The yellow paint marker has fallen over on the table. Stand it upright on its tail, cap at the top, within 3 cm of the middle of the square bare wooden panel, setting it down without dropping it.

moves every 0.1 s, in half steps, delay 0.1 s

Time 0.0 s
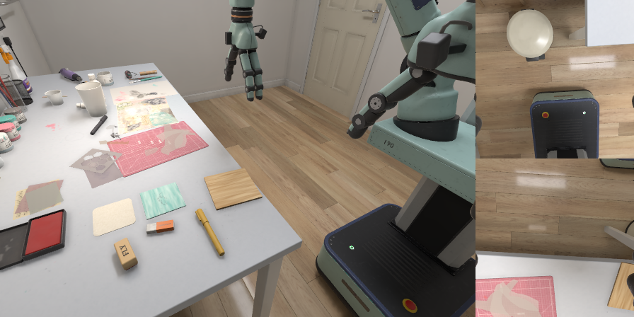C538 R507569437500600500546500411152t500408677i515590678m485590678e591473450 L563549311500600500454500589152t500592677i515409678m485409678e651469308

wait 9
R500500498
R499500494500508500500t500504500i500497500m500497500
R497502485500518500500t500507500i500493500m500493500
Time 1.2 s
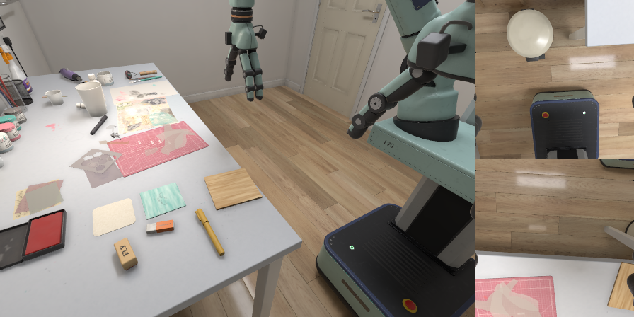C538 R507569437500600500546500411152t500408677i515590678m485590678e591473450 L563549311500600500454500589152t500592677i515409678m485409678e651469308

R495504468500532500500t500510500i500490500m500490500
R493508453500546500500t500510500i500489500m500489500
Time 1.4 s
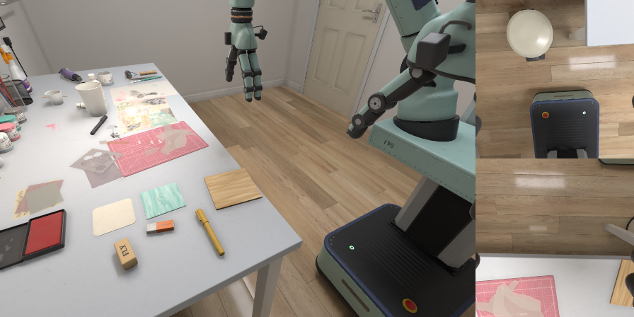C538 R507569435500600500540500408152t500412677i515587679m485587679e591473449 L563549311500600500454500589152t500592677i515409678m485409678e651469308

R490510440500560500500t500509500i500490500m500489500
R488510431500570500500t500508500i500489500m500489500
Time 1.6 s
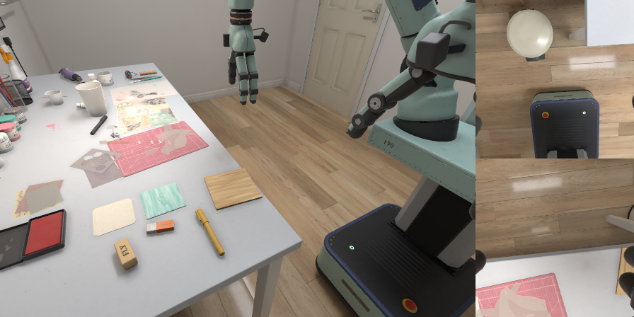C538 R506570430500600500524500403139t500418677i515580679m485580679e589474447 L563549311500600500454500589152t500592677i515409678m485409678e651469308

R489512427500574500500t500506499i500490499m500490499
R489512427500576500500t500506499i500490499m500490499
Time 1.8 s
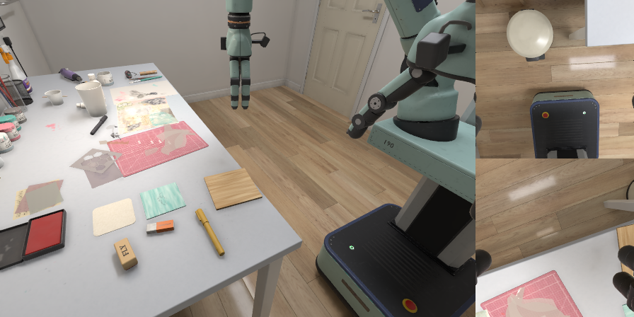C538 R505571423500600500499500400127t500424677i515574679m485573679e587475443 L563549311500600500454500589152t500592677i515409678m485409678e651469308

R488514429500576502500t500506500i500490500m500489500
R486514429500574502500t500507500i500489500m500489500
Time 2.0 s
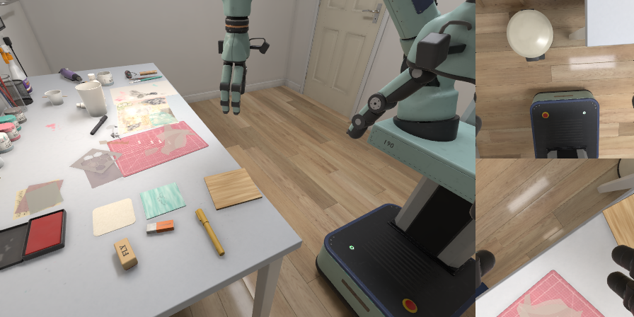C538 R504572415500600500471500404117t500427677i515567678m485567678e585476438 L563549311500600500454500589152t500592677i515409678m485409678e651469308

R489514427500576500500t500508500i500488500m500488500
R489516425500578500500t500509500i500488500m500488500
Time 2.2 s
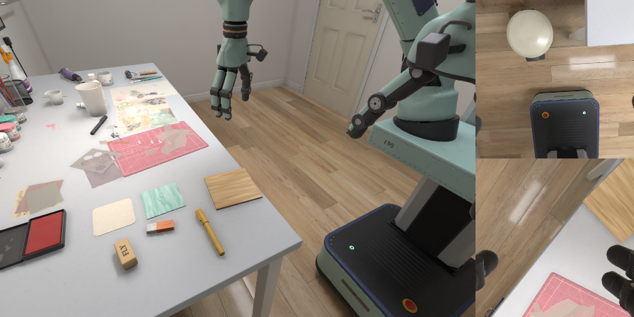C538 R502574408500600500446500416107t500431677i515561678m485560678e583477432 L563549311500600500454500589152t500592677i515409678m485409678e651469308

R489518427500578502500t500509500i500488499m500488498
R487518427498578501500t500509500i500488494m500488493
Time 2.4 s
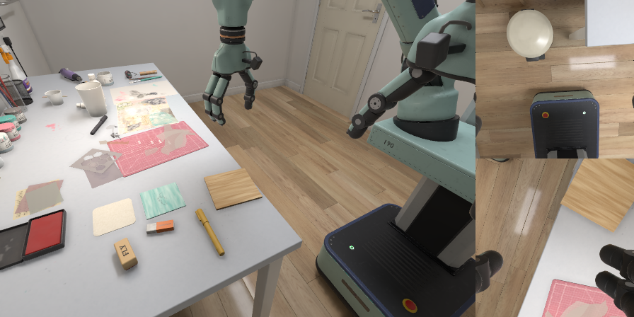C538 R501575400500600500424501435095t500436677i515554678m485553678e581479426 L563549311500600500454500589152t500592677i515409678m485409678e651469308

R489518427498578501500t500509500i500488489m500488488
R488520429500578502500t500509500i500489485m500489485
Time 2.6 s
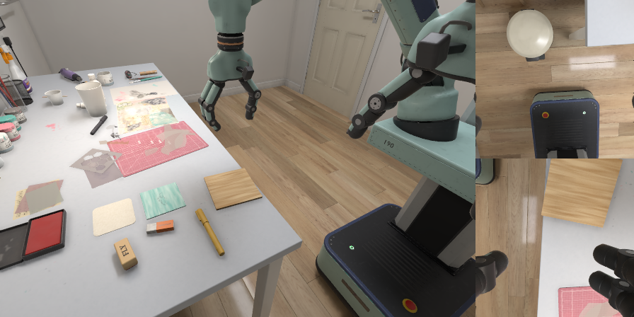C538 R500577392500600500409500459082t500441677i515546677m485545676e580482420 L563549311500600500454500589152t500592677i515409678m485409678e651469308

R488520431500578502500t500509498i500490488m500490489
R489520434498578501500t500510492i500490492m500490493
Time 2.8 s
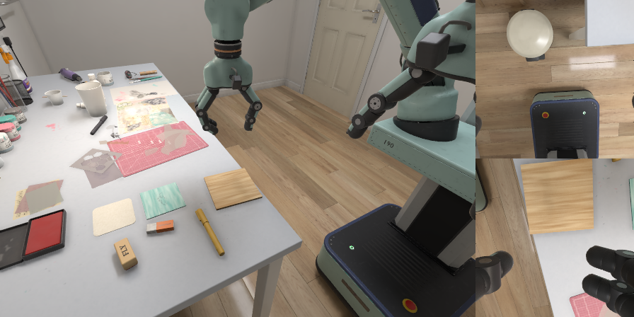C538 R498579385500600500401500487069t500447677i515538668m485537667e579484414 L563549311500600500454500589152t500592677i515409678m485409678e651469308

R489522436498580501500t500511488i500490497m500490498
R489522436498580501500t500511484i500494499m500494499
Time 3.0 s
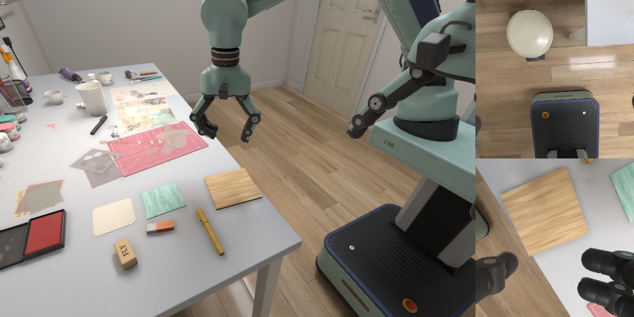C538 R497582377499600500401500516057t500453674i515532661m485532661e578488408 L563549311500600500454500589152t500592677i515409678m485409678e651469308

R489524436498578500500t500510489i500495500m500495500
R490524438498578500500t500509494i500496500m500497500
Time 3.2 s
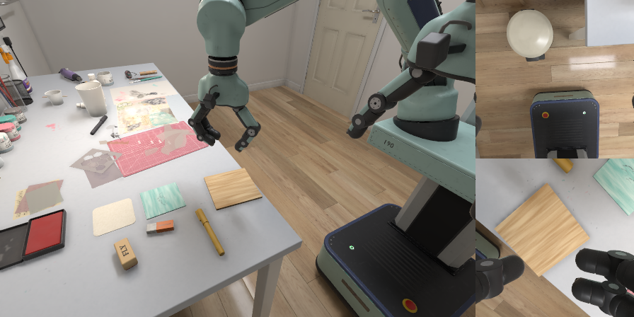C538 R496584371499600499410499545044t500461665i515527660m485526660e577491401 L563549311500600500454500589152t500592677i515409678m485409678e651469308

R491526442500578502500t500508498m500497500
R491526444500578502500t500507500
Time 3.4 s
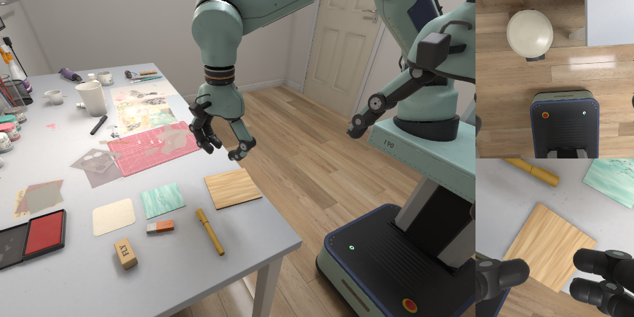C538 R495587364500600499427500568036t500466659i515525660m485525660e576496395 L563549311500600500454500589152t500592677i515409678m485409678e651469308

R490528446498578501500t500506500
R491528451498580500500t500502500
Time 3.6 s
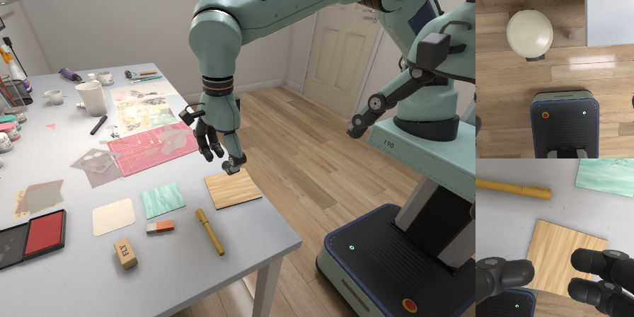C538 R494589358499600500450500586030t500471659i515523660m485523660e575501390 L563549311500600500454500589152t500592677i515409678m485409678e651469308

R493528453498580500500t500503499i500498499m500498499
R492530455498578501500t500501500i500499500m500500499
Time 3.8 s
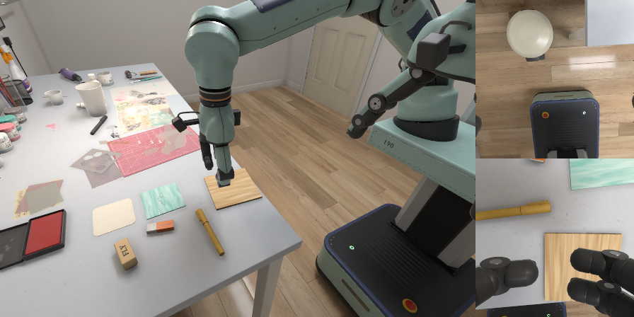C538 R493593352499600499477500597027t500474659i515523660m485523660e574506385 L563549311500600500454500589152t500592677i515409678m485409678e651469308

R492532457498578501500i500501500m500501500
R493532461498578500500t500501500i500501500m500501500
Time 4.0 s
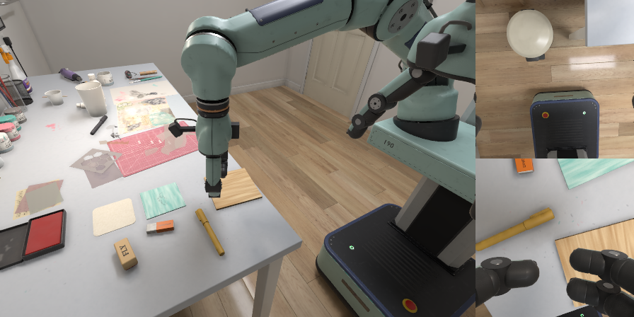C538 R492596348499600499506501600025t500475658i515522660m485522660e574512381 L563549311500600500454500589152t500592677i515409678m485409678e651469308

R492534465500578500500
R493534468500578500500
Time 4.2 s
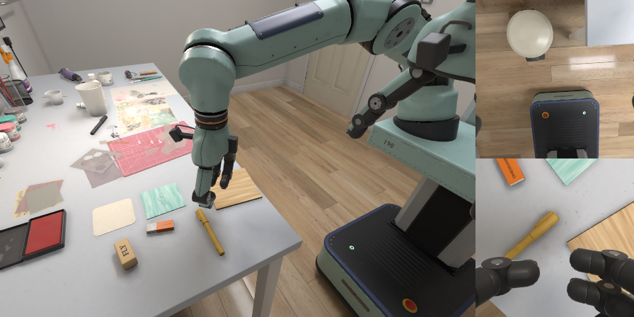C538 R491599343499600499534501594026t500475659i515523660m485523660e573518378 L563549311500600500454500589152t500592677i515409678m485409678e651469308

R495534470498576500500
R495532478498570501500
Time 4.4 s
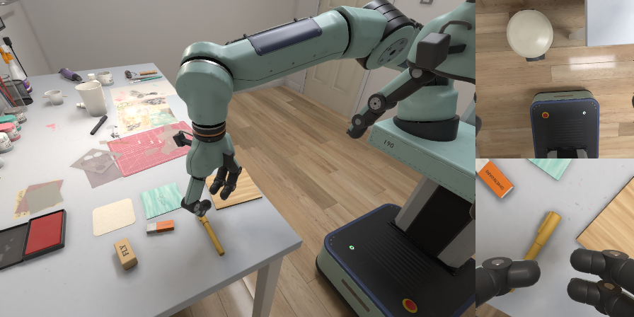C538 R491603340499600500560501580025t500475658i515523660m485523660e572524376 L563549311500600500454500589152t500592677i515409678m485409678e651469308

R496534483498554501500
R496536481498534500500
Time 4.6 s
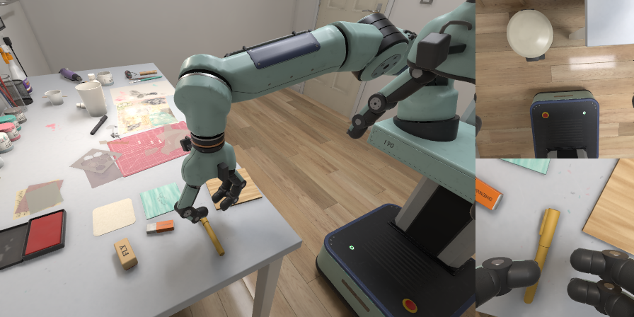C538 R490606337499600500579501562025t500475658i515523660m485523660e571529375 L563549311500600500454500589152t500592677i515409678m485409678e651469308

R495532486500516500500
R498524491
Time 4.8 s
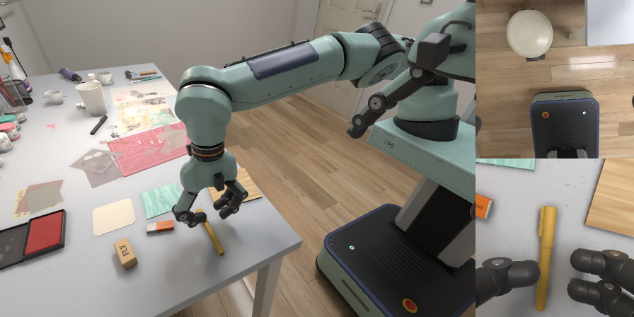C538 R490610335499600499587502550025t500475658i515523660m485523660e570534375 L563549311500600500454500589152t500592677i515409678m485409678e651469308

R499512496
R500504498498500500500
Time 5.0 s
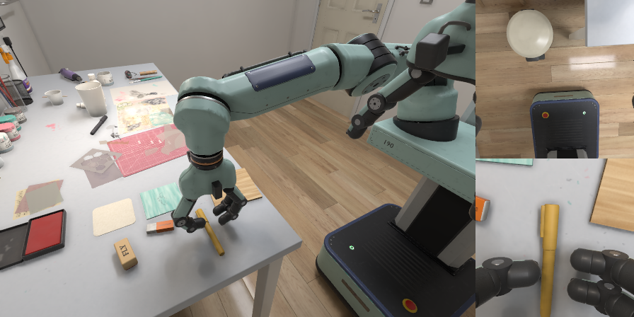C538 R489613334499600500588501548025t500475658i515523660m485523660e569537375 L563549311500600500454500589152t500592677i515409678m485409678e651469308

hold
hold
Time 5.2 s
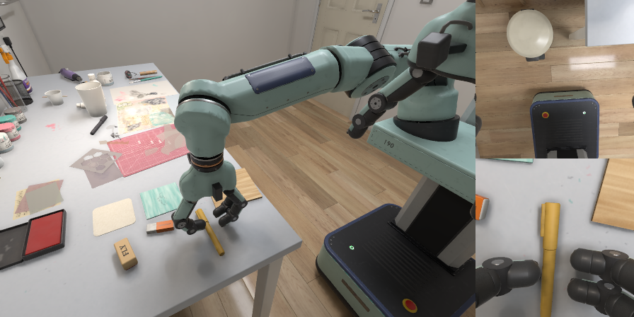C538 R489614334499600499588501548025t500475658i515523660m485523660e569538375 L563549311500600500454500589152t500592677i515409678m485409678e651469308

hold
hold
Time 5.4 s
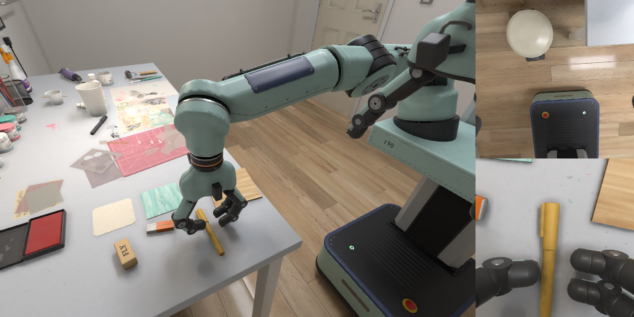C538 R489614334499600499588502548025t500475658i515523660m485523660e569537375 L563549311500600500454500589152t500592677i515409678m485409678e651469308

R498500500
R499502496500500502500
R499506494
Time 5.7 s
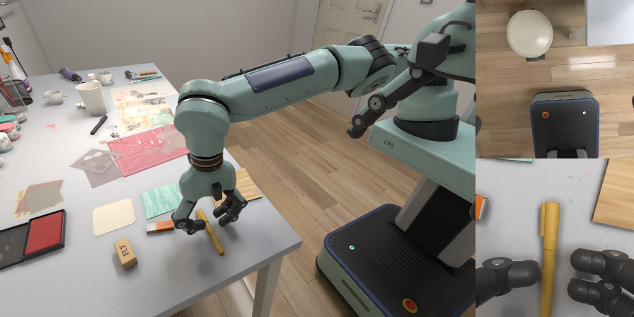C538 R489613334499600499588502548025t500475658i515523660m485523660e569538375 L563549311500600500454500589152t500592677i515409678m485409678e651469308

R500508490500500502500
R498510491500502502500
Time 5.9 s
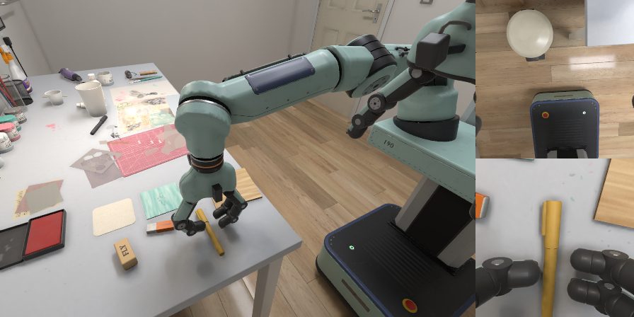C538 R489614333498600499588502548025t500475658i515523660m485523660e569538375 L563549311500600500454500589152t500592677i515409678m485409678e651469308

R498508491
R499508496500500502500
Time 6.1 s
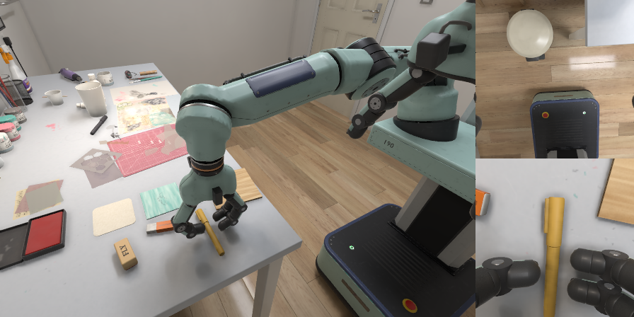C538 R489615332497600499588503547025t500475658i515523660m485523660e569539375 L563549311500600500454500589152t500592677i515409678m485409678e651469308

R498510500
R498510500
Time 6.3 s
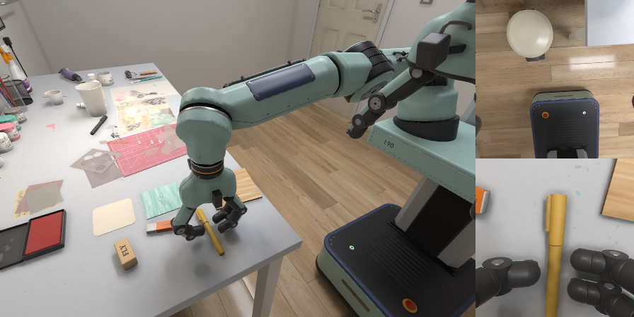C538 R489616332497600499588503547025t500475658i515523660m485523660e569540375 L563549311500600500454500589152t500592677i515409678m485409678e651469308

R498512500
R500512500
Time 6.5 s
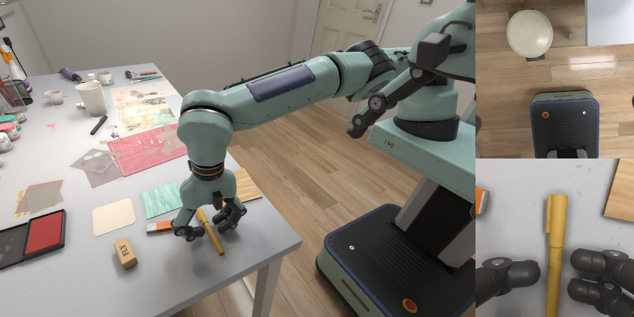C538 R489617332497600498588504547025t500475658i515523660m485523660e569540374 L563549311500600500454500589152t500592677i515409678m485409678e651469308

R500510500
R500510498
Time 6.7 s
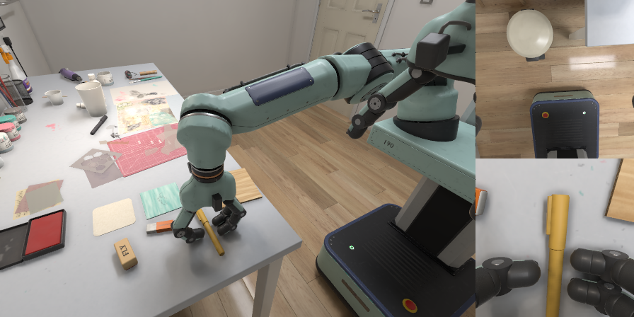C538 R489619332497600498588504547025t500475658i515523660m485523660e569541374 L563549311500600500454500589152t500592677i515409678m485409678e651469308

R500512500
R500500500i500500501m500500501
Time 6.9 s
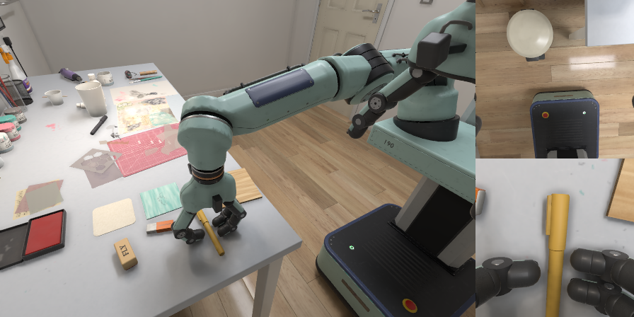C538 R489619332497600498588504547025t500475658i515523659m485523659e569541374 L563549311500600500454500589152t500592677i515409678m485409678e651469308

hold
hold
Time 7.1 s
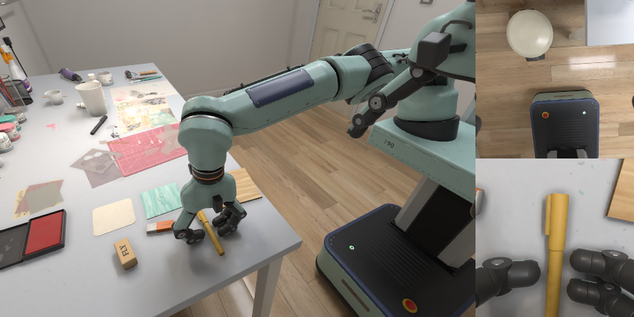C538 R489619332497600498588504547025t500475658i515523659m485523659e569541374 L563549311500600500454500589152t500592677i515409678m485409678e651469308

hold
hold
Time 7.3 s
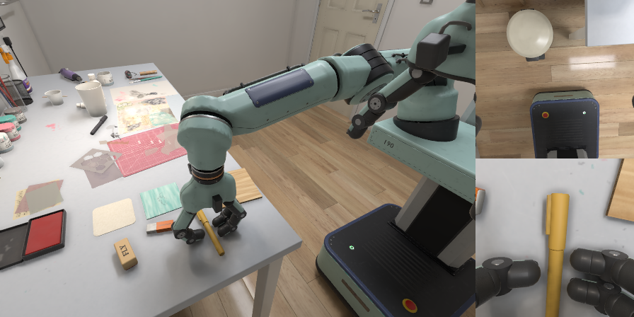C538 R489619331497600498588504547025t500475658i515523660m485523660e569541375 L563549311500600500454500589152t500592677i515409678m485409678e651469308

hold
R500504500
R500506500t500502500i500499500m500499500
Rt500505500i500495500m500495500
hold
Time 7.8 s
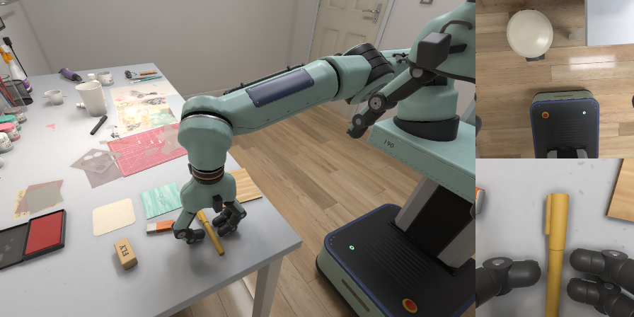C538 R489619332497600498588504547024t500476658i515522660m485522660e569541374 L563549311500600500454500589152t500592677i515409678m485409678e651469308

Rt500504500
Rt500503501i500496501m500496501
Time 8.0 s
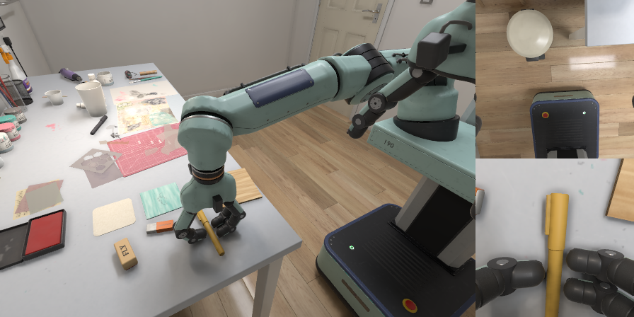C538 R489619332497600498588504547017t500480658i515519659m485519659e569541374 L563549311500600500454500589152t500592677i515409678m485409678e651469308

Rt500503500i500496501m500496501
Rt500503500i500496501m500496501
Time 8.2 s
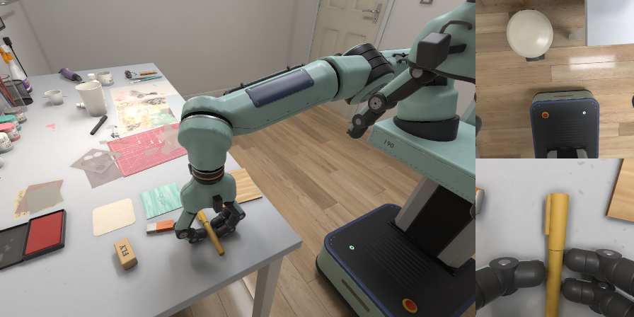C538 R489619332497600498588504547013t500481659i515517659m485517659e569541374 L563549311500600500454500589152t500592677i515409678m485409678e651469308

Rt500504500i500496501m500496501
Rt500500499i500500499m500500499
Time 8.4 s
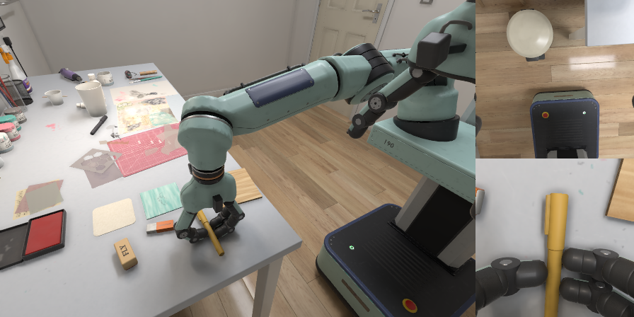C538 R489619332497600498588504547011t500482659i515515660m485515660e569541374 L563549311500600500454500589152t500592677i515409678m485409678e651469308

Rt500502498i500499499m500499499
Rt500504497i500497498m500497498
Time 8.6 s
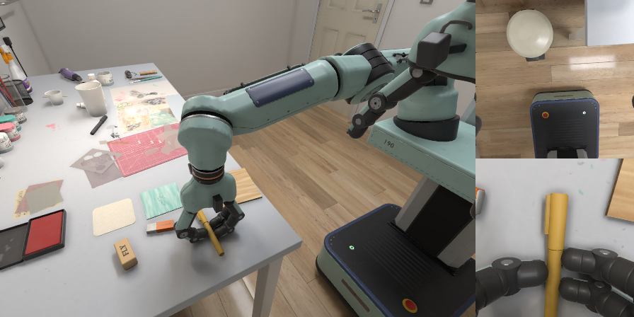C538 R489619332497600498588504547010t500482659i515515660m485515660e569541374 L563549311500600500454500589152t500592677i515409678m485409678e651469308

Rt500505497
Ri500496499m500496499
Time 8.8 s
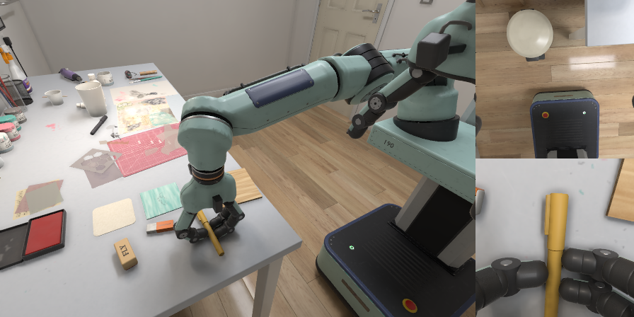C538 R489619332497600498588504547009t500483658i515515659m485515659e569541374 L563549311500600500454500589152t500592677i515409678m485409678e651469308

R500496500
R500488500
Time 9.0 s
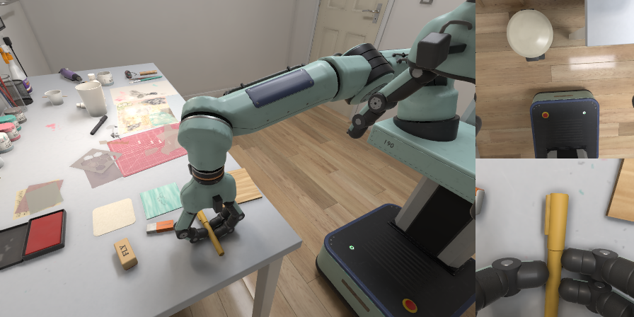C538 R489619332497600498588504547009t500483658i515514659m485514659e569541374 L563549311500600500454500589152t500592677i515409678m485409678e651469308

R502480500
R503474503t500505498
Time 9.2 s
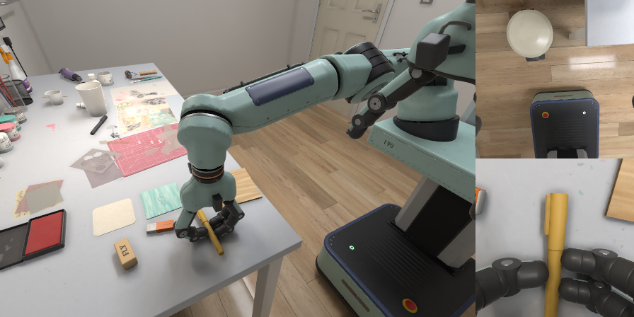C538 R489618332497600498588504547009t500483658i515514659m485514659e569540374 L563549311500600500454500589152t500592677i515409678m485409678e651469308

R505474503
R505478503
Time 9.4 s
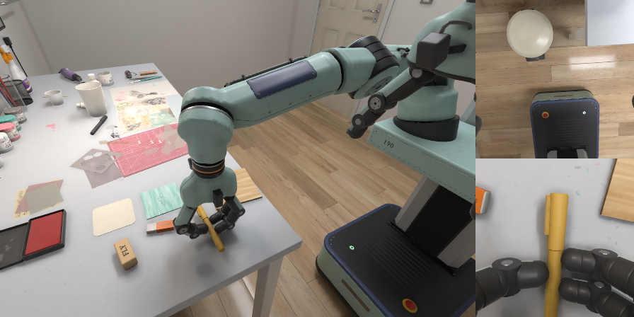C538 R489615332497600498588504547009t500483658i515514660m485514659e570538374 L563549311500600500454500589152t500592677i515409678m485409678e651469308

R504484501
hold
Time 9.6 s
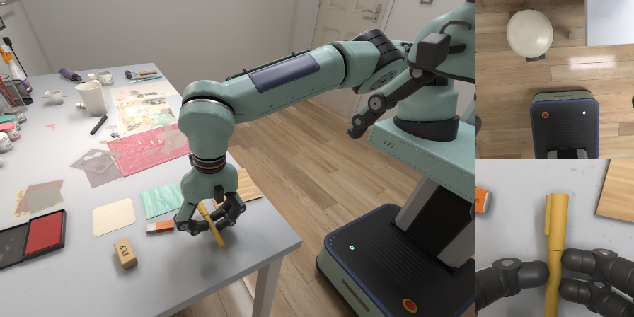C538 R490613332497600498588504547009t500484658i515515660m485514660e571535374 L563549311500600500454500589152t500592677i515409678m485409678e651469308

hold
hold
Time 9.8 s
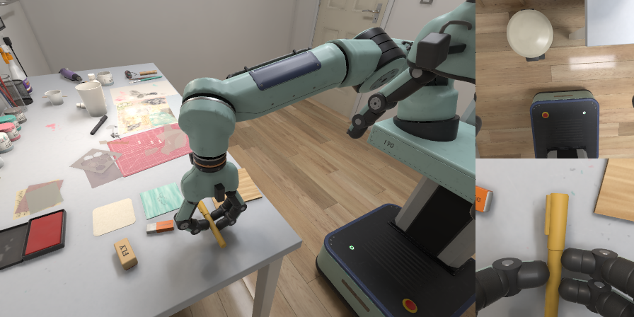C538 R490612332497600498588504547009t500484658i515515660m485514660e571534373 L563549311500600500454500589152t500592677i515409678m485409678e651469308

R500498502502494500500
R500496502501486502500
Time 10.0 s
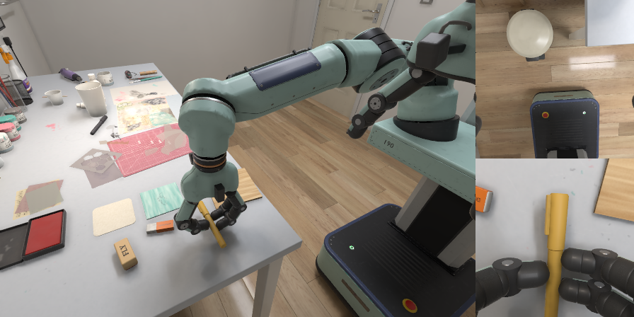C538 R490613332497600498588504548009t500484658i515515660m485514660e571534373 L563549311500600500454500589152t500592677i515409678m485409678e651469308

R501494502503476503500
R503490505505466503500
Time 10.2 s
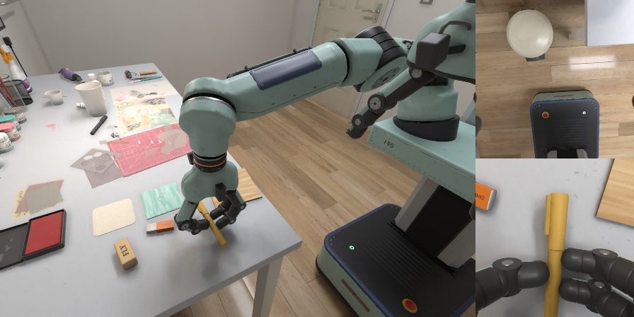C538 R490612332496600499584504553009t500484658i515515660m485514660e571533373 L563549311500600500454500589152t500592677i515409678m485409678e651469308

R502490507507462506500i500495498m500495498
R504490507507462506500
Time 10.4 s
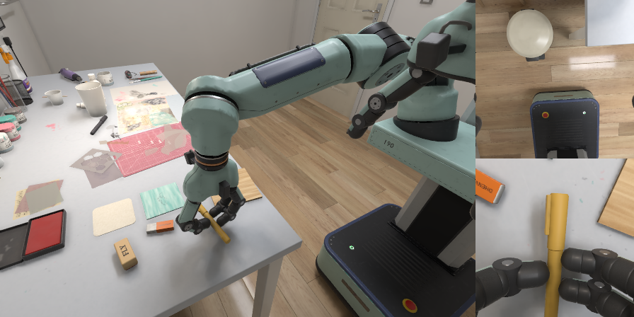C538 R490611333494600500576504564009t500484658i515515660m485514660e572531373 L563549311500600500454500589152t500592677i515409678m485409678e651469308

R506488510506464508500
R503488511508464508500
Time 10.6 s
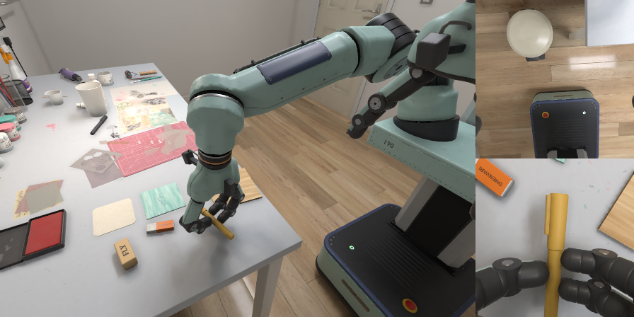C538 R490610334492600502567504575008t500484658i515514660m485514660e574528371 L563549311500600500454500589152t500592677i515409678m485409678e651469308

R505488512508464510500
R505490512506464510500
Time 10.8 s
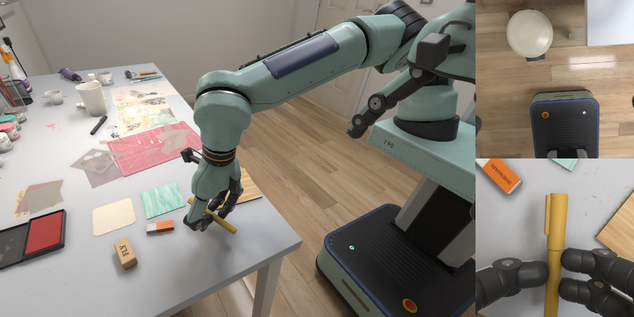C538 R491609335488599503556504583008t500483658i515514660m485514660e577523371 L563549311500600500454500589152t500592677i515409678m485409678e651469308

R506488516505464512500
R506488518505464512500
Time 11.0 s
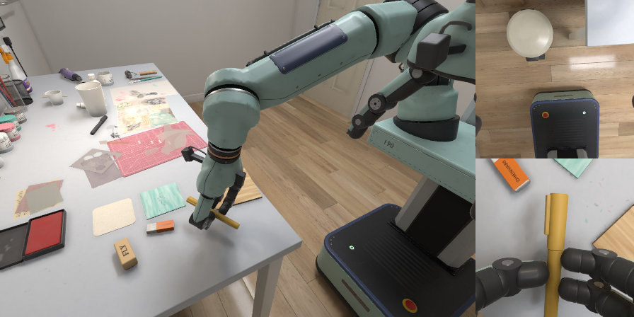C538 R491608337484599503544504590008t500483658i515514660m485514660e580517370 L563549311500600500454500589152t500592677i515409678m485409678e651469308

R508488518505464514500
R508488518504464515500
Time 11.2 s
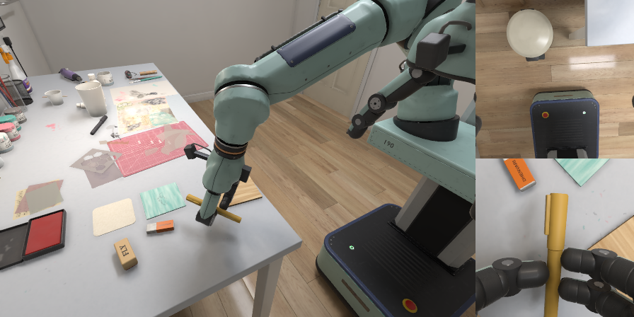C538 R492607339479598503531504595008t500483658i515514660m485514660e582511370 L563549311500600500454500589152t500592677i515409678m485409678e651469308

R507488520504466515500
R507488522504466515500
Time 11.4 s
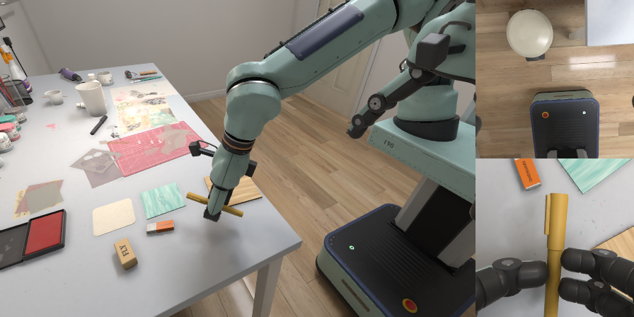C538 R492605341473596501518504598008t500483658i515514660m485514660e586505372 L563549311500600500454500589152t500592677i515409678m485409678e651469308

R509488523502466517500
R508488525500466518500
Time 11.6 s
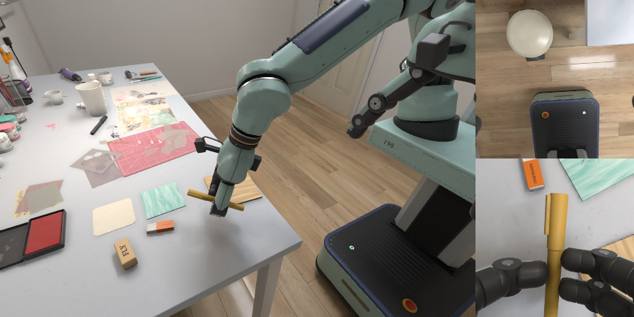C538 R493604343468595498505503600008t500483658i515514660m485514660e588499374 L563549311500600500454500589152t500592677i515409678m485409678e651469308

R508488525499468520500
R508488525497468520500
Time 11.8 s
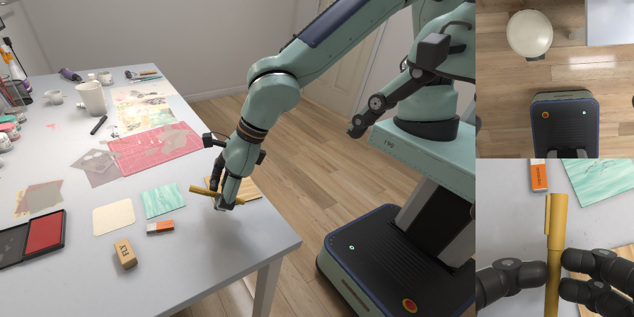C538 R494603345461592493492504600008t500483658i515514660m485514660e590493377 L563549311500600500454500589152t500592677i515409678m485409678e651469308

R510488527497468520500
R509490531495468521500
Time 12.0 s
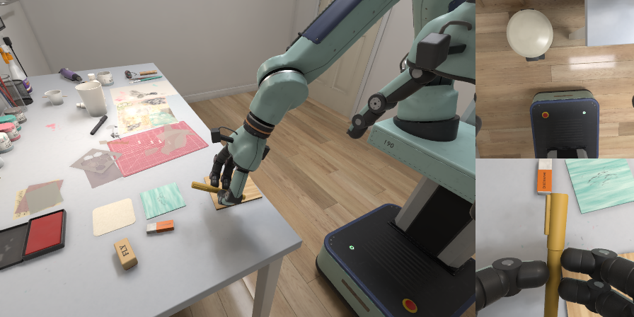C538 R494602348456589488480504598008t500483658i515514660m485514660e591488382 L563549311500600500454500589152t500592677i515409678m485409678e651469308

R509492529493470521500
R507492531492470523500
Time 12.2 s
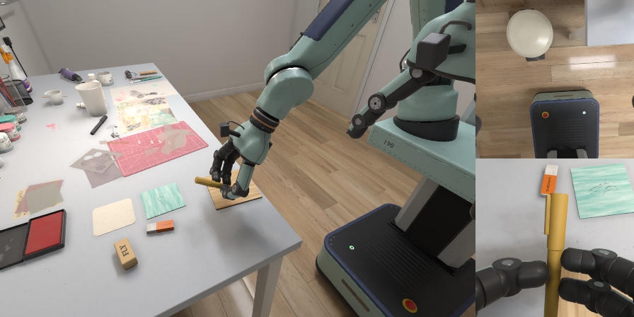C538 R495601351451585481468503595008t500483658i515514660m485514660e591484389 L563549311500600500454500589152t500592677i515409678m485409678e651469308

R508492529490470522500t500504499
R508492529488472524500
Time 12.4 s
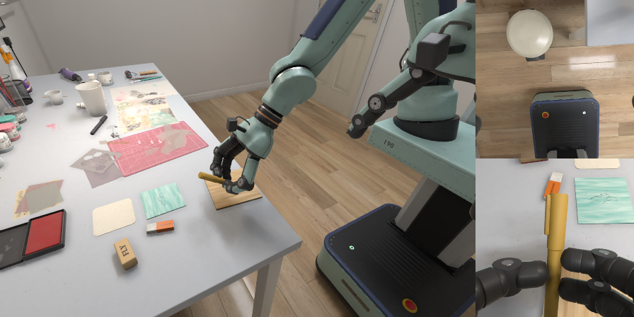C538 R496600354446580473458502591008t500483658i515514660m485514660e589480398 L563549311500600500454500589152t500592677i515409678m485409678e651469308

R507492531486472523500e466498605
R508492529484472523500e465506601
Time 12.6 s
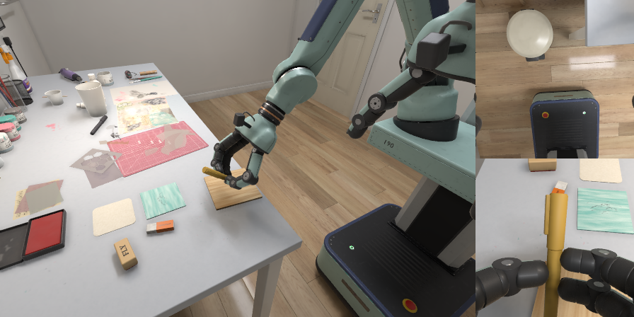C538 R497599356442574464449502586008t500483659i515514660m485514660e586479408 L563549311500600500454500589152t500592677i515409678m485409678e651469308

R506494528482474522500e466514590
R506496528480474524500e465524584
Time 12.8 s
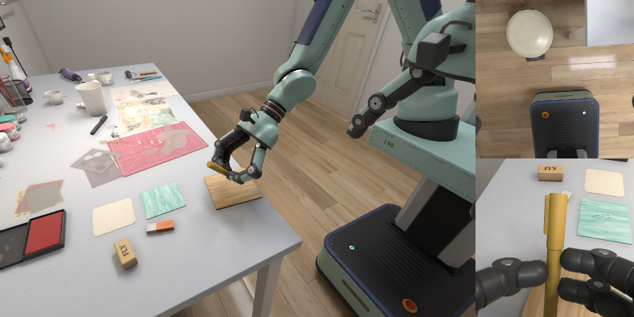C538 R497597359440566455440501580008t500483659i515514660m485513660e583479418 L563549311500600500454500589152t500592677i515409678m485409678e651469308

R506500526478476523500
R506500526476476523500
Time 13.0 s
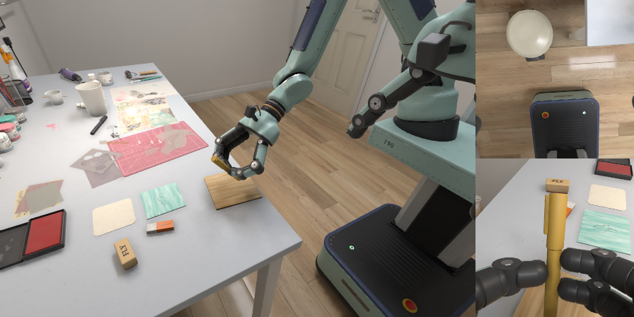C538 R498597362439557445433501574008t500483659i515514660m485513659e580481426 L563549311500600500454500589152t500592677i515409678m485409678e651469308

R505502524476478523500
R503504523474478523500
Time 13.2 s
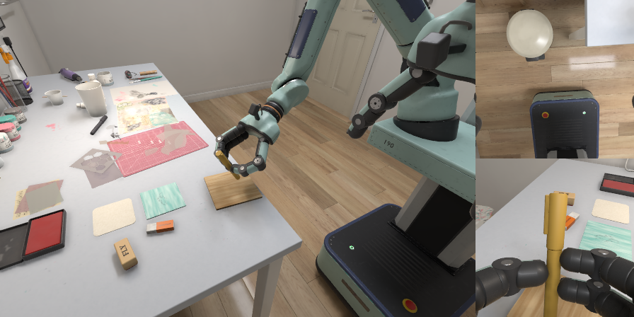C538 R499596364440547436427501569008t500483659i515514660m485513659e576485434 L563549311500600500454500589152t500592677i515409678m485409678e651469308

R503508521473480520500
R501510521473480520500
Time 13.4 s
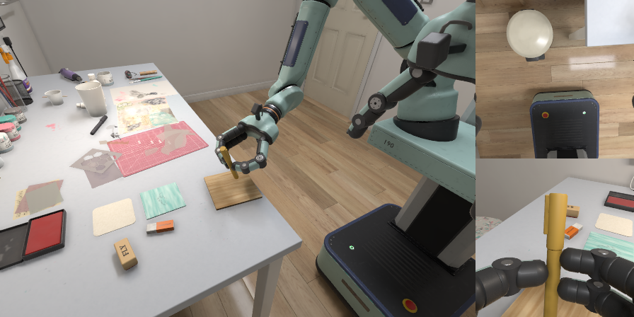C538 R499596366442536427422500563008t500483659i515514660m485513659e572490440 L563549311500600500454500589152t500592677i515409678m485409678e651469308

R502512519470482522500
R500514516470484522500
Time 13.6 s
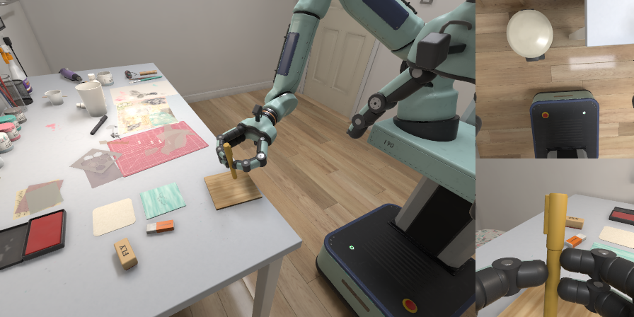C538 R500597368444525421418500557008t500483659i515514660m485513659e568497445 L563549311500600500454500589152t500592677i515409678m485409678e651469308

R499516512473488518500
R500516510476490515500
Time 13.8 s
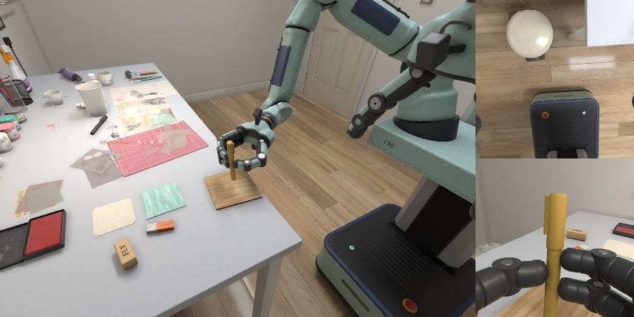C538 R500597369447512416415500553008t500483659i515514660m485513659e564505450 L563549311500600500454500589152t500592677i515409678m485409678e651469308

R501518506484494508500
R499518504493496504500
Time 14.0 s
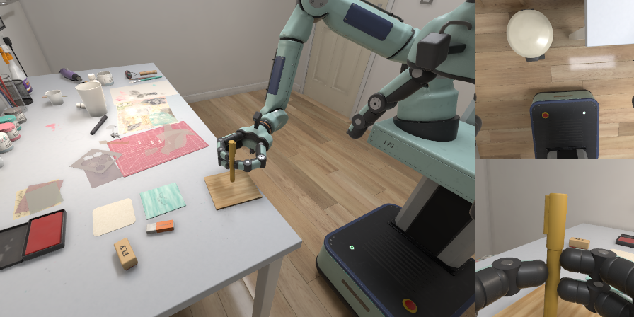C538 R500599370450503414414500550008t500483659i515514660m485513659e561513454 L563549311500600500454500589152t500592677i515409678m485409678e651469308

R500510500
R500504502
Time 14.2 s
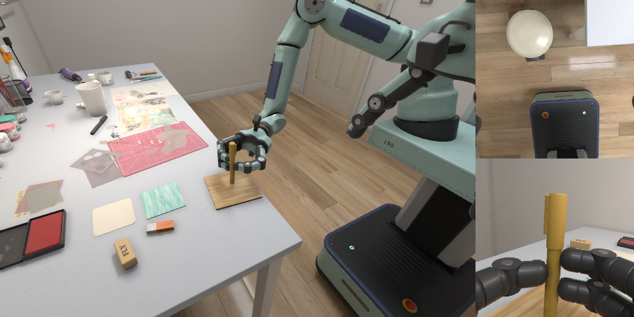C538 R500600370451501413413499549008t500483659i515514660m485513659e559517455 L563549311500600500454500589152t500592677i515409678m485409678e651469308

hold
hold
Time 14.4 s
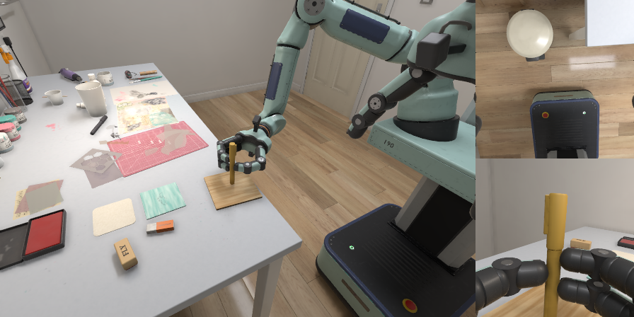C538 R500600370451501413413499549008t500483659i515514660m485513659e559518455 L563549311500600500454500589152t500592677i515409678m485409678e651469308

hold
R500502500498500500500
R500506500
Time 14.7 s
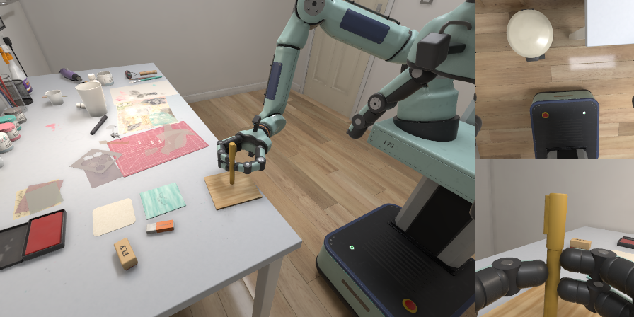C538 R500600370451501413413500549008t500483659i515514660m485513659e559518455 L563549311500600500454500589152t500592677i515409678m485409678e651469308

R500508502498500501500
R500506502496500501500
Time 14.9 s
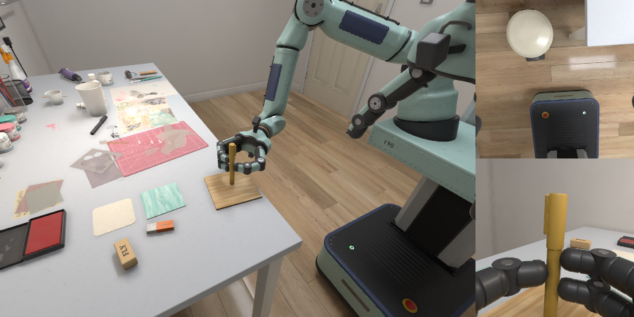C538 R500601370451500413413500549008t500483659i515514660m485513659e559519455 L563549311500600500454500589152t500592677i515409678m485409678e651469308

R502504500
R502504500t500505496m500497498
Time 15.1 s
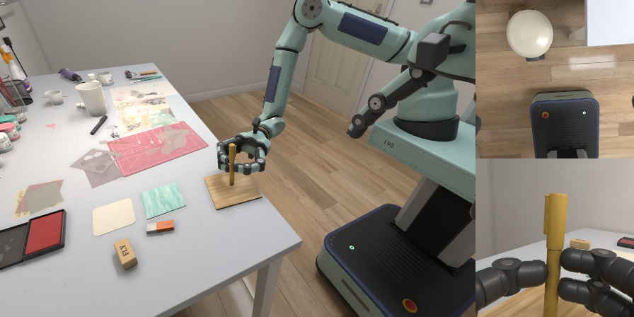C538 R500602370451499413413501549008t500483659i515514660m485513659e558520456 L563549311500600500454500589152t500592677i515409678m485409678e651469308

R500504500
Re498500491
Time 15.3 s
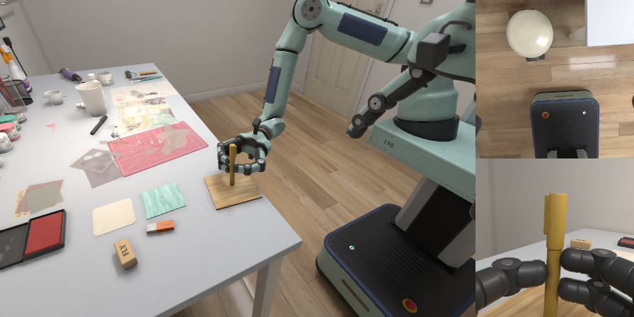C538 R500602370451499413413501549008t500483659i515514660m485513659e558521456 L563549311500600500454500589152t500592677i515409678m485409678e651469308

R500506500
R500500500
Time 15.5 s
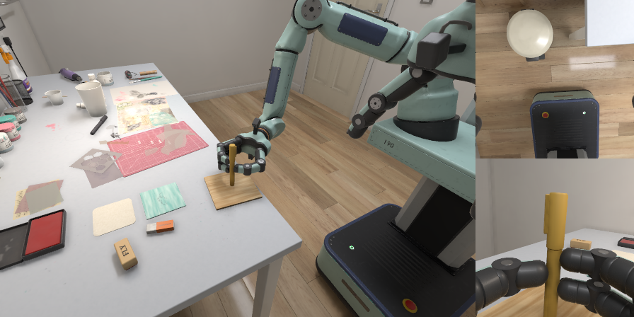C538 R500602370451498413413500549008t500483659i515513659m485513659e558521455 L563549311500600500454500589152t500592677i515409678m485409678e651469308

hold
hold
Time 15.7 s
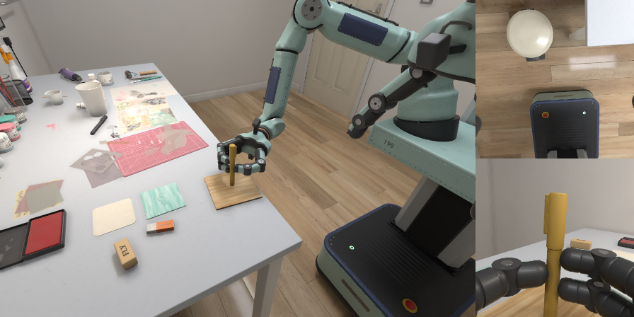C538 R500602370451499413413500549008t500483658i515513659m485514659e558521455 L563549311500600500454500589152t500592677i515409678m485409678e651469308

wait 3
Rt500504498i500497499m500497499
Rt500502500i500499500m500499500
Rt500499500i500501500m500501500
hold
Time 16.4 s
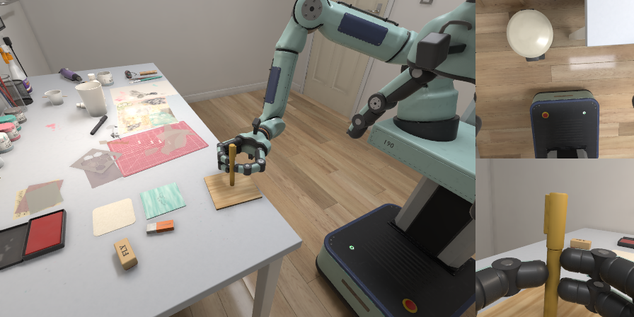C538 R500602370451499413413501549009t500483659i515514660m485514659e558521455 L563549311500600500454500589152t500592677i515409678m485409678e651469308

Rt500499499
Ri500501500m500501500
Rt500497500i500503500m500503500
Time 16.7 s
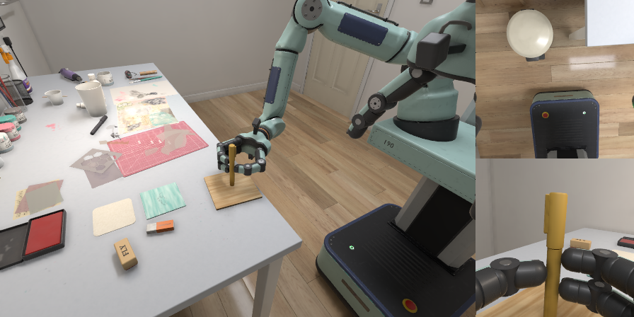C538 R500602370451499413413501549011t500481659i515515660m485515659e558521455 L563549311500600500454500589152t500592677i515409678m485409678e651469308

Rt500494500i500506500m500506500
Rt500495500i500506500
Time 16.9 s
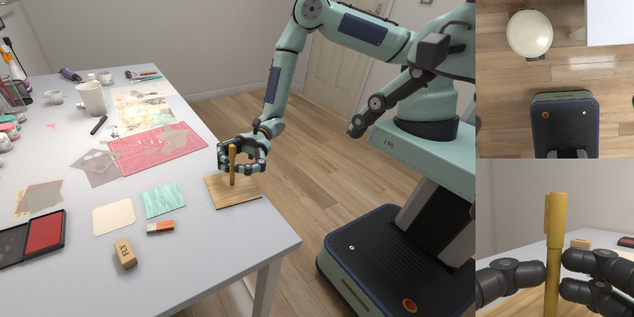C538 R500602370451499413413501549012t500481658i515516660m485515659e558521455 L563549311500600500454500589152t500592677i515409678m485409678e651469308

Rt500498500
hold
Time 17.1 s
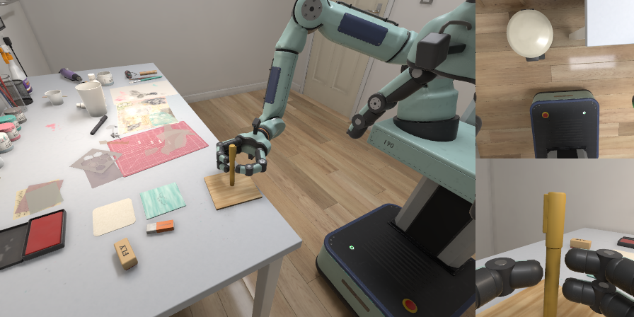C538 R500602370451499413413501549020t500477659i515519660m485519659e558521455 L563549311500600500454500589152t500592677i515409678m485409678e651469308

hold
Rm500501501
R502500507t500496500i500504500m500505501
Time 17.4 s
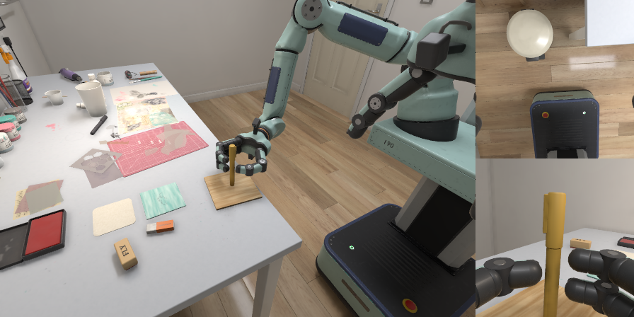C538 R500602370451499413413501549022t500477659i515521660m485521659e558521455 L563549311500600500454500589152t500592677i515409678m485409678e651469308

R507498514t500493500i500508500m500508500
R514496526t500489501i500511500m500511500
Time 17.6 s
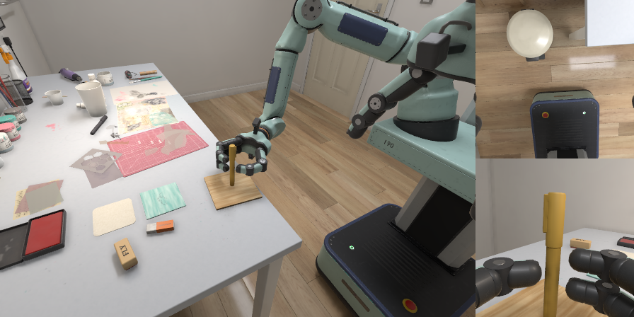C538 R501602371451499413413501549025t500475659i515523660m485523660e558521455 L563549311500600500454500589152t500592677i515409678m485409678e651469308

R522492536t500489501i500511501m500511501
R529484550i500508502
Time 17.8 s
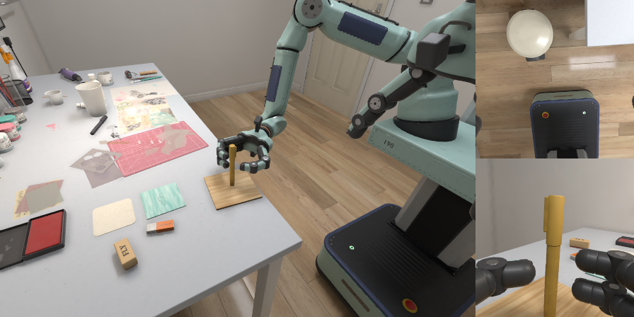C538 R502602374451499413413501549038t500469659i515530660m485529660e559520457 L563549311500600500454500589152t500592677i515409678m485409678e651469308

R533472559t500496501
R533458559i500502501
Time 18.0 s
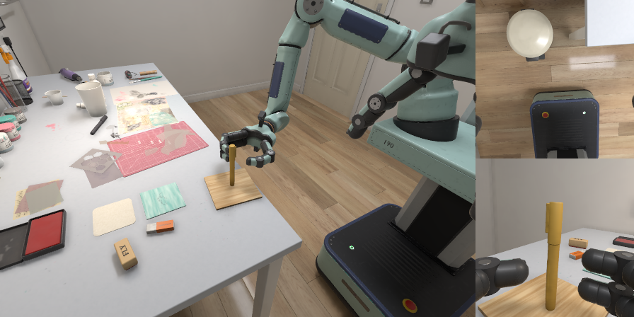C538 R506600380450499413413501550048t500464659i515534661m485534661e561518461 L563549311500600500454500589152t500592677i515409678m485409678e651469308

R532448555
R528442548
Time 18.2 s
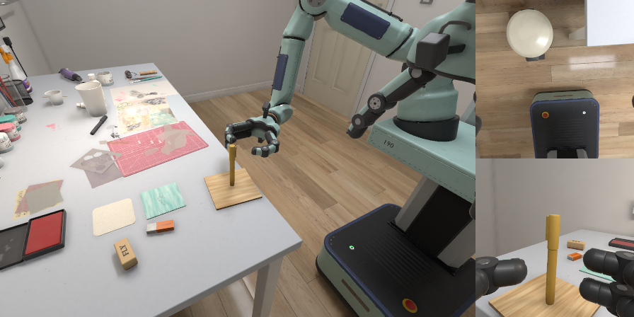C538 R509595386450499413413501550050t500463660i515535662m485535661e564513465 L563549311500600500454500589152t500592677i515409678m485409678e651469308

R522438538
R514450526
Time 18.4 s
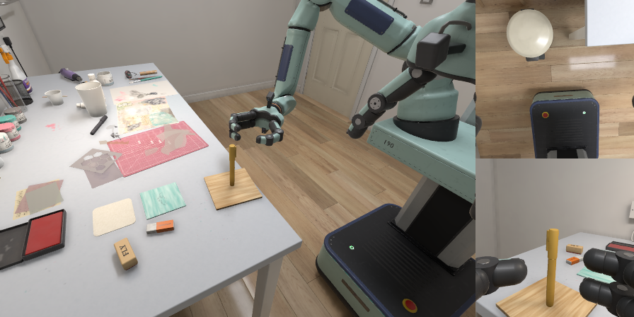C538 R512588391450499413413501550050t500463660i515535662m485535661e569507468 L563549311500600500454500589152t500592677i515409678m485409678e651469308

R509466514
R504484507
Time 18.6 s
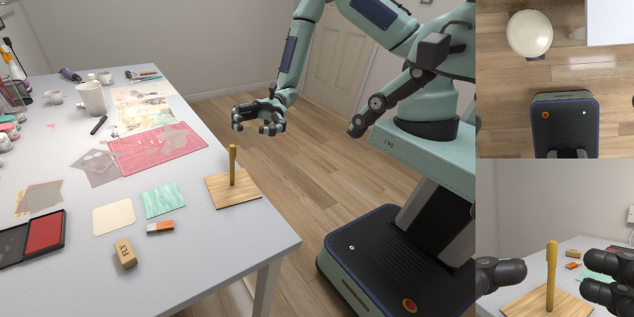C538 R514583394450499413413501550050t500463660i515535662m485535661e573501470 L563549311500600500454500589152t500592677i515409678m485409678e651469308

hold
hold
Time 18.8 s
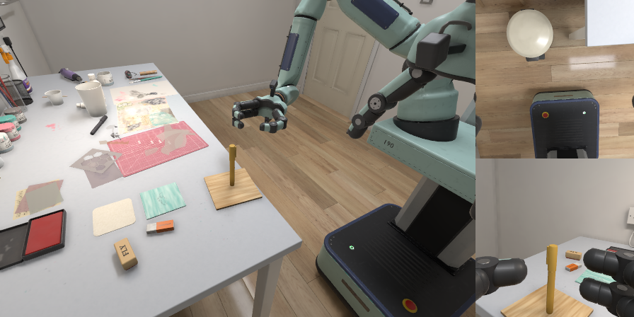C538 R514582394451499413413501549050t500463660i515535662m485535661e574499470 L563549311500600500454500589152t500592677i515409678m485409678e651469308

hold
hold
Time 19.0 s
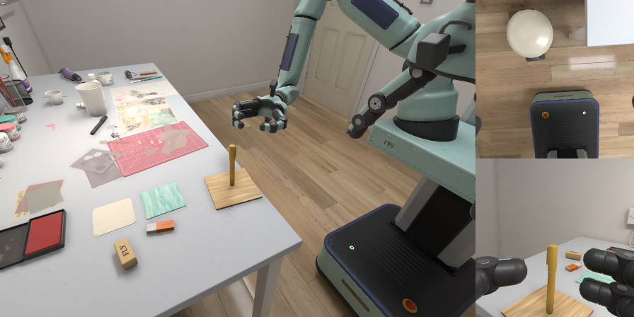C538 R514582394451499413413501549050t500463660i515535662m485535661e574499470 L563549311500600500454500589152t500592677i515409678m485409678e651469308

hold
hold
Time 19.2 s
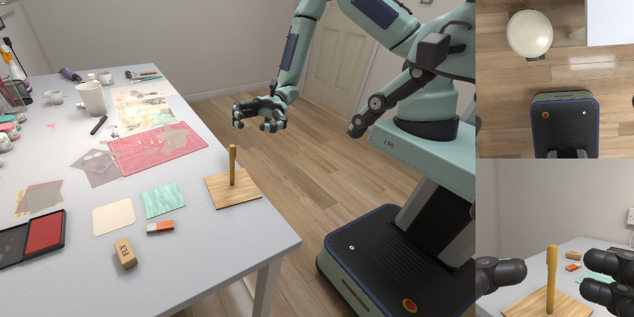C538 R514582394451499413413501549050t500463660i515535662m485535661e574499470 L563549311500600500454500589152t500592677i515409678m485409678e651469308

hold
hold
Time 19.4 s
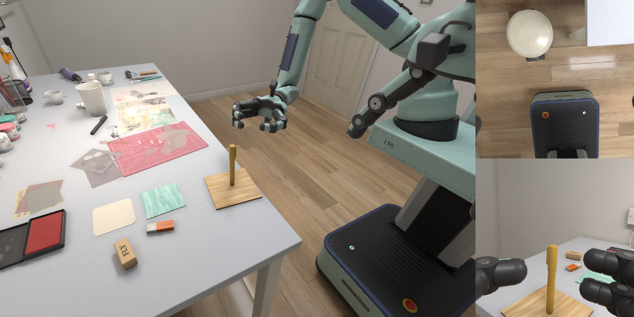C538 R514582394451499413413501549050t500463660i515535662m485535661e574500470 L563549311500600500454500589152t500592677i515409678m485409678e651469308

hold
hold
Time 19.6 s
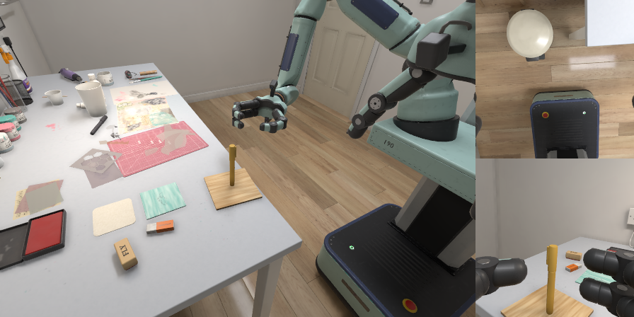C538 R514582394451499413413501549050t500463660i515535662m485535661e574500470 L563549311500600500454500589152t500592677i515409678m485409678e651469308

done
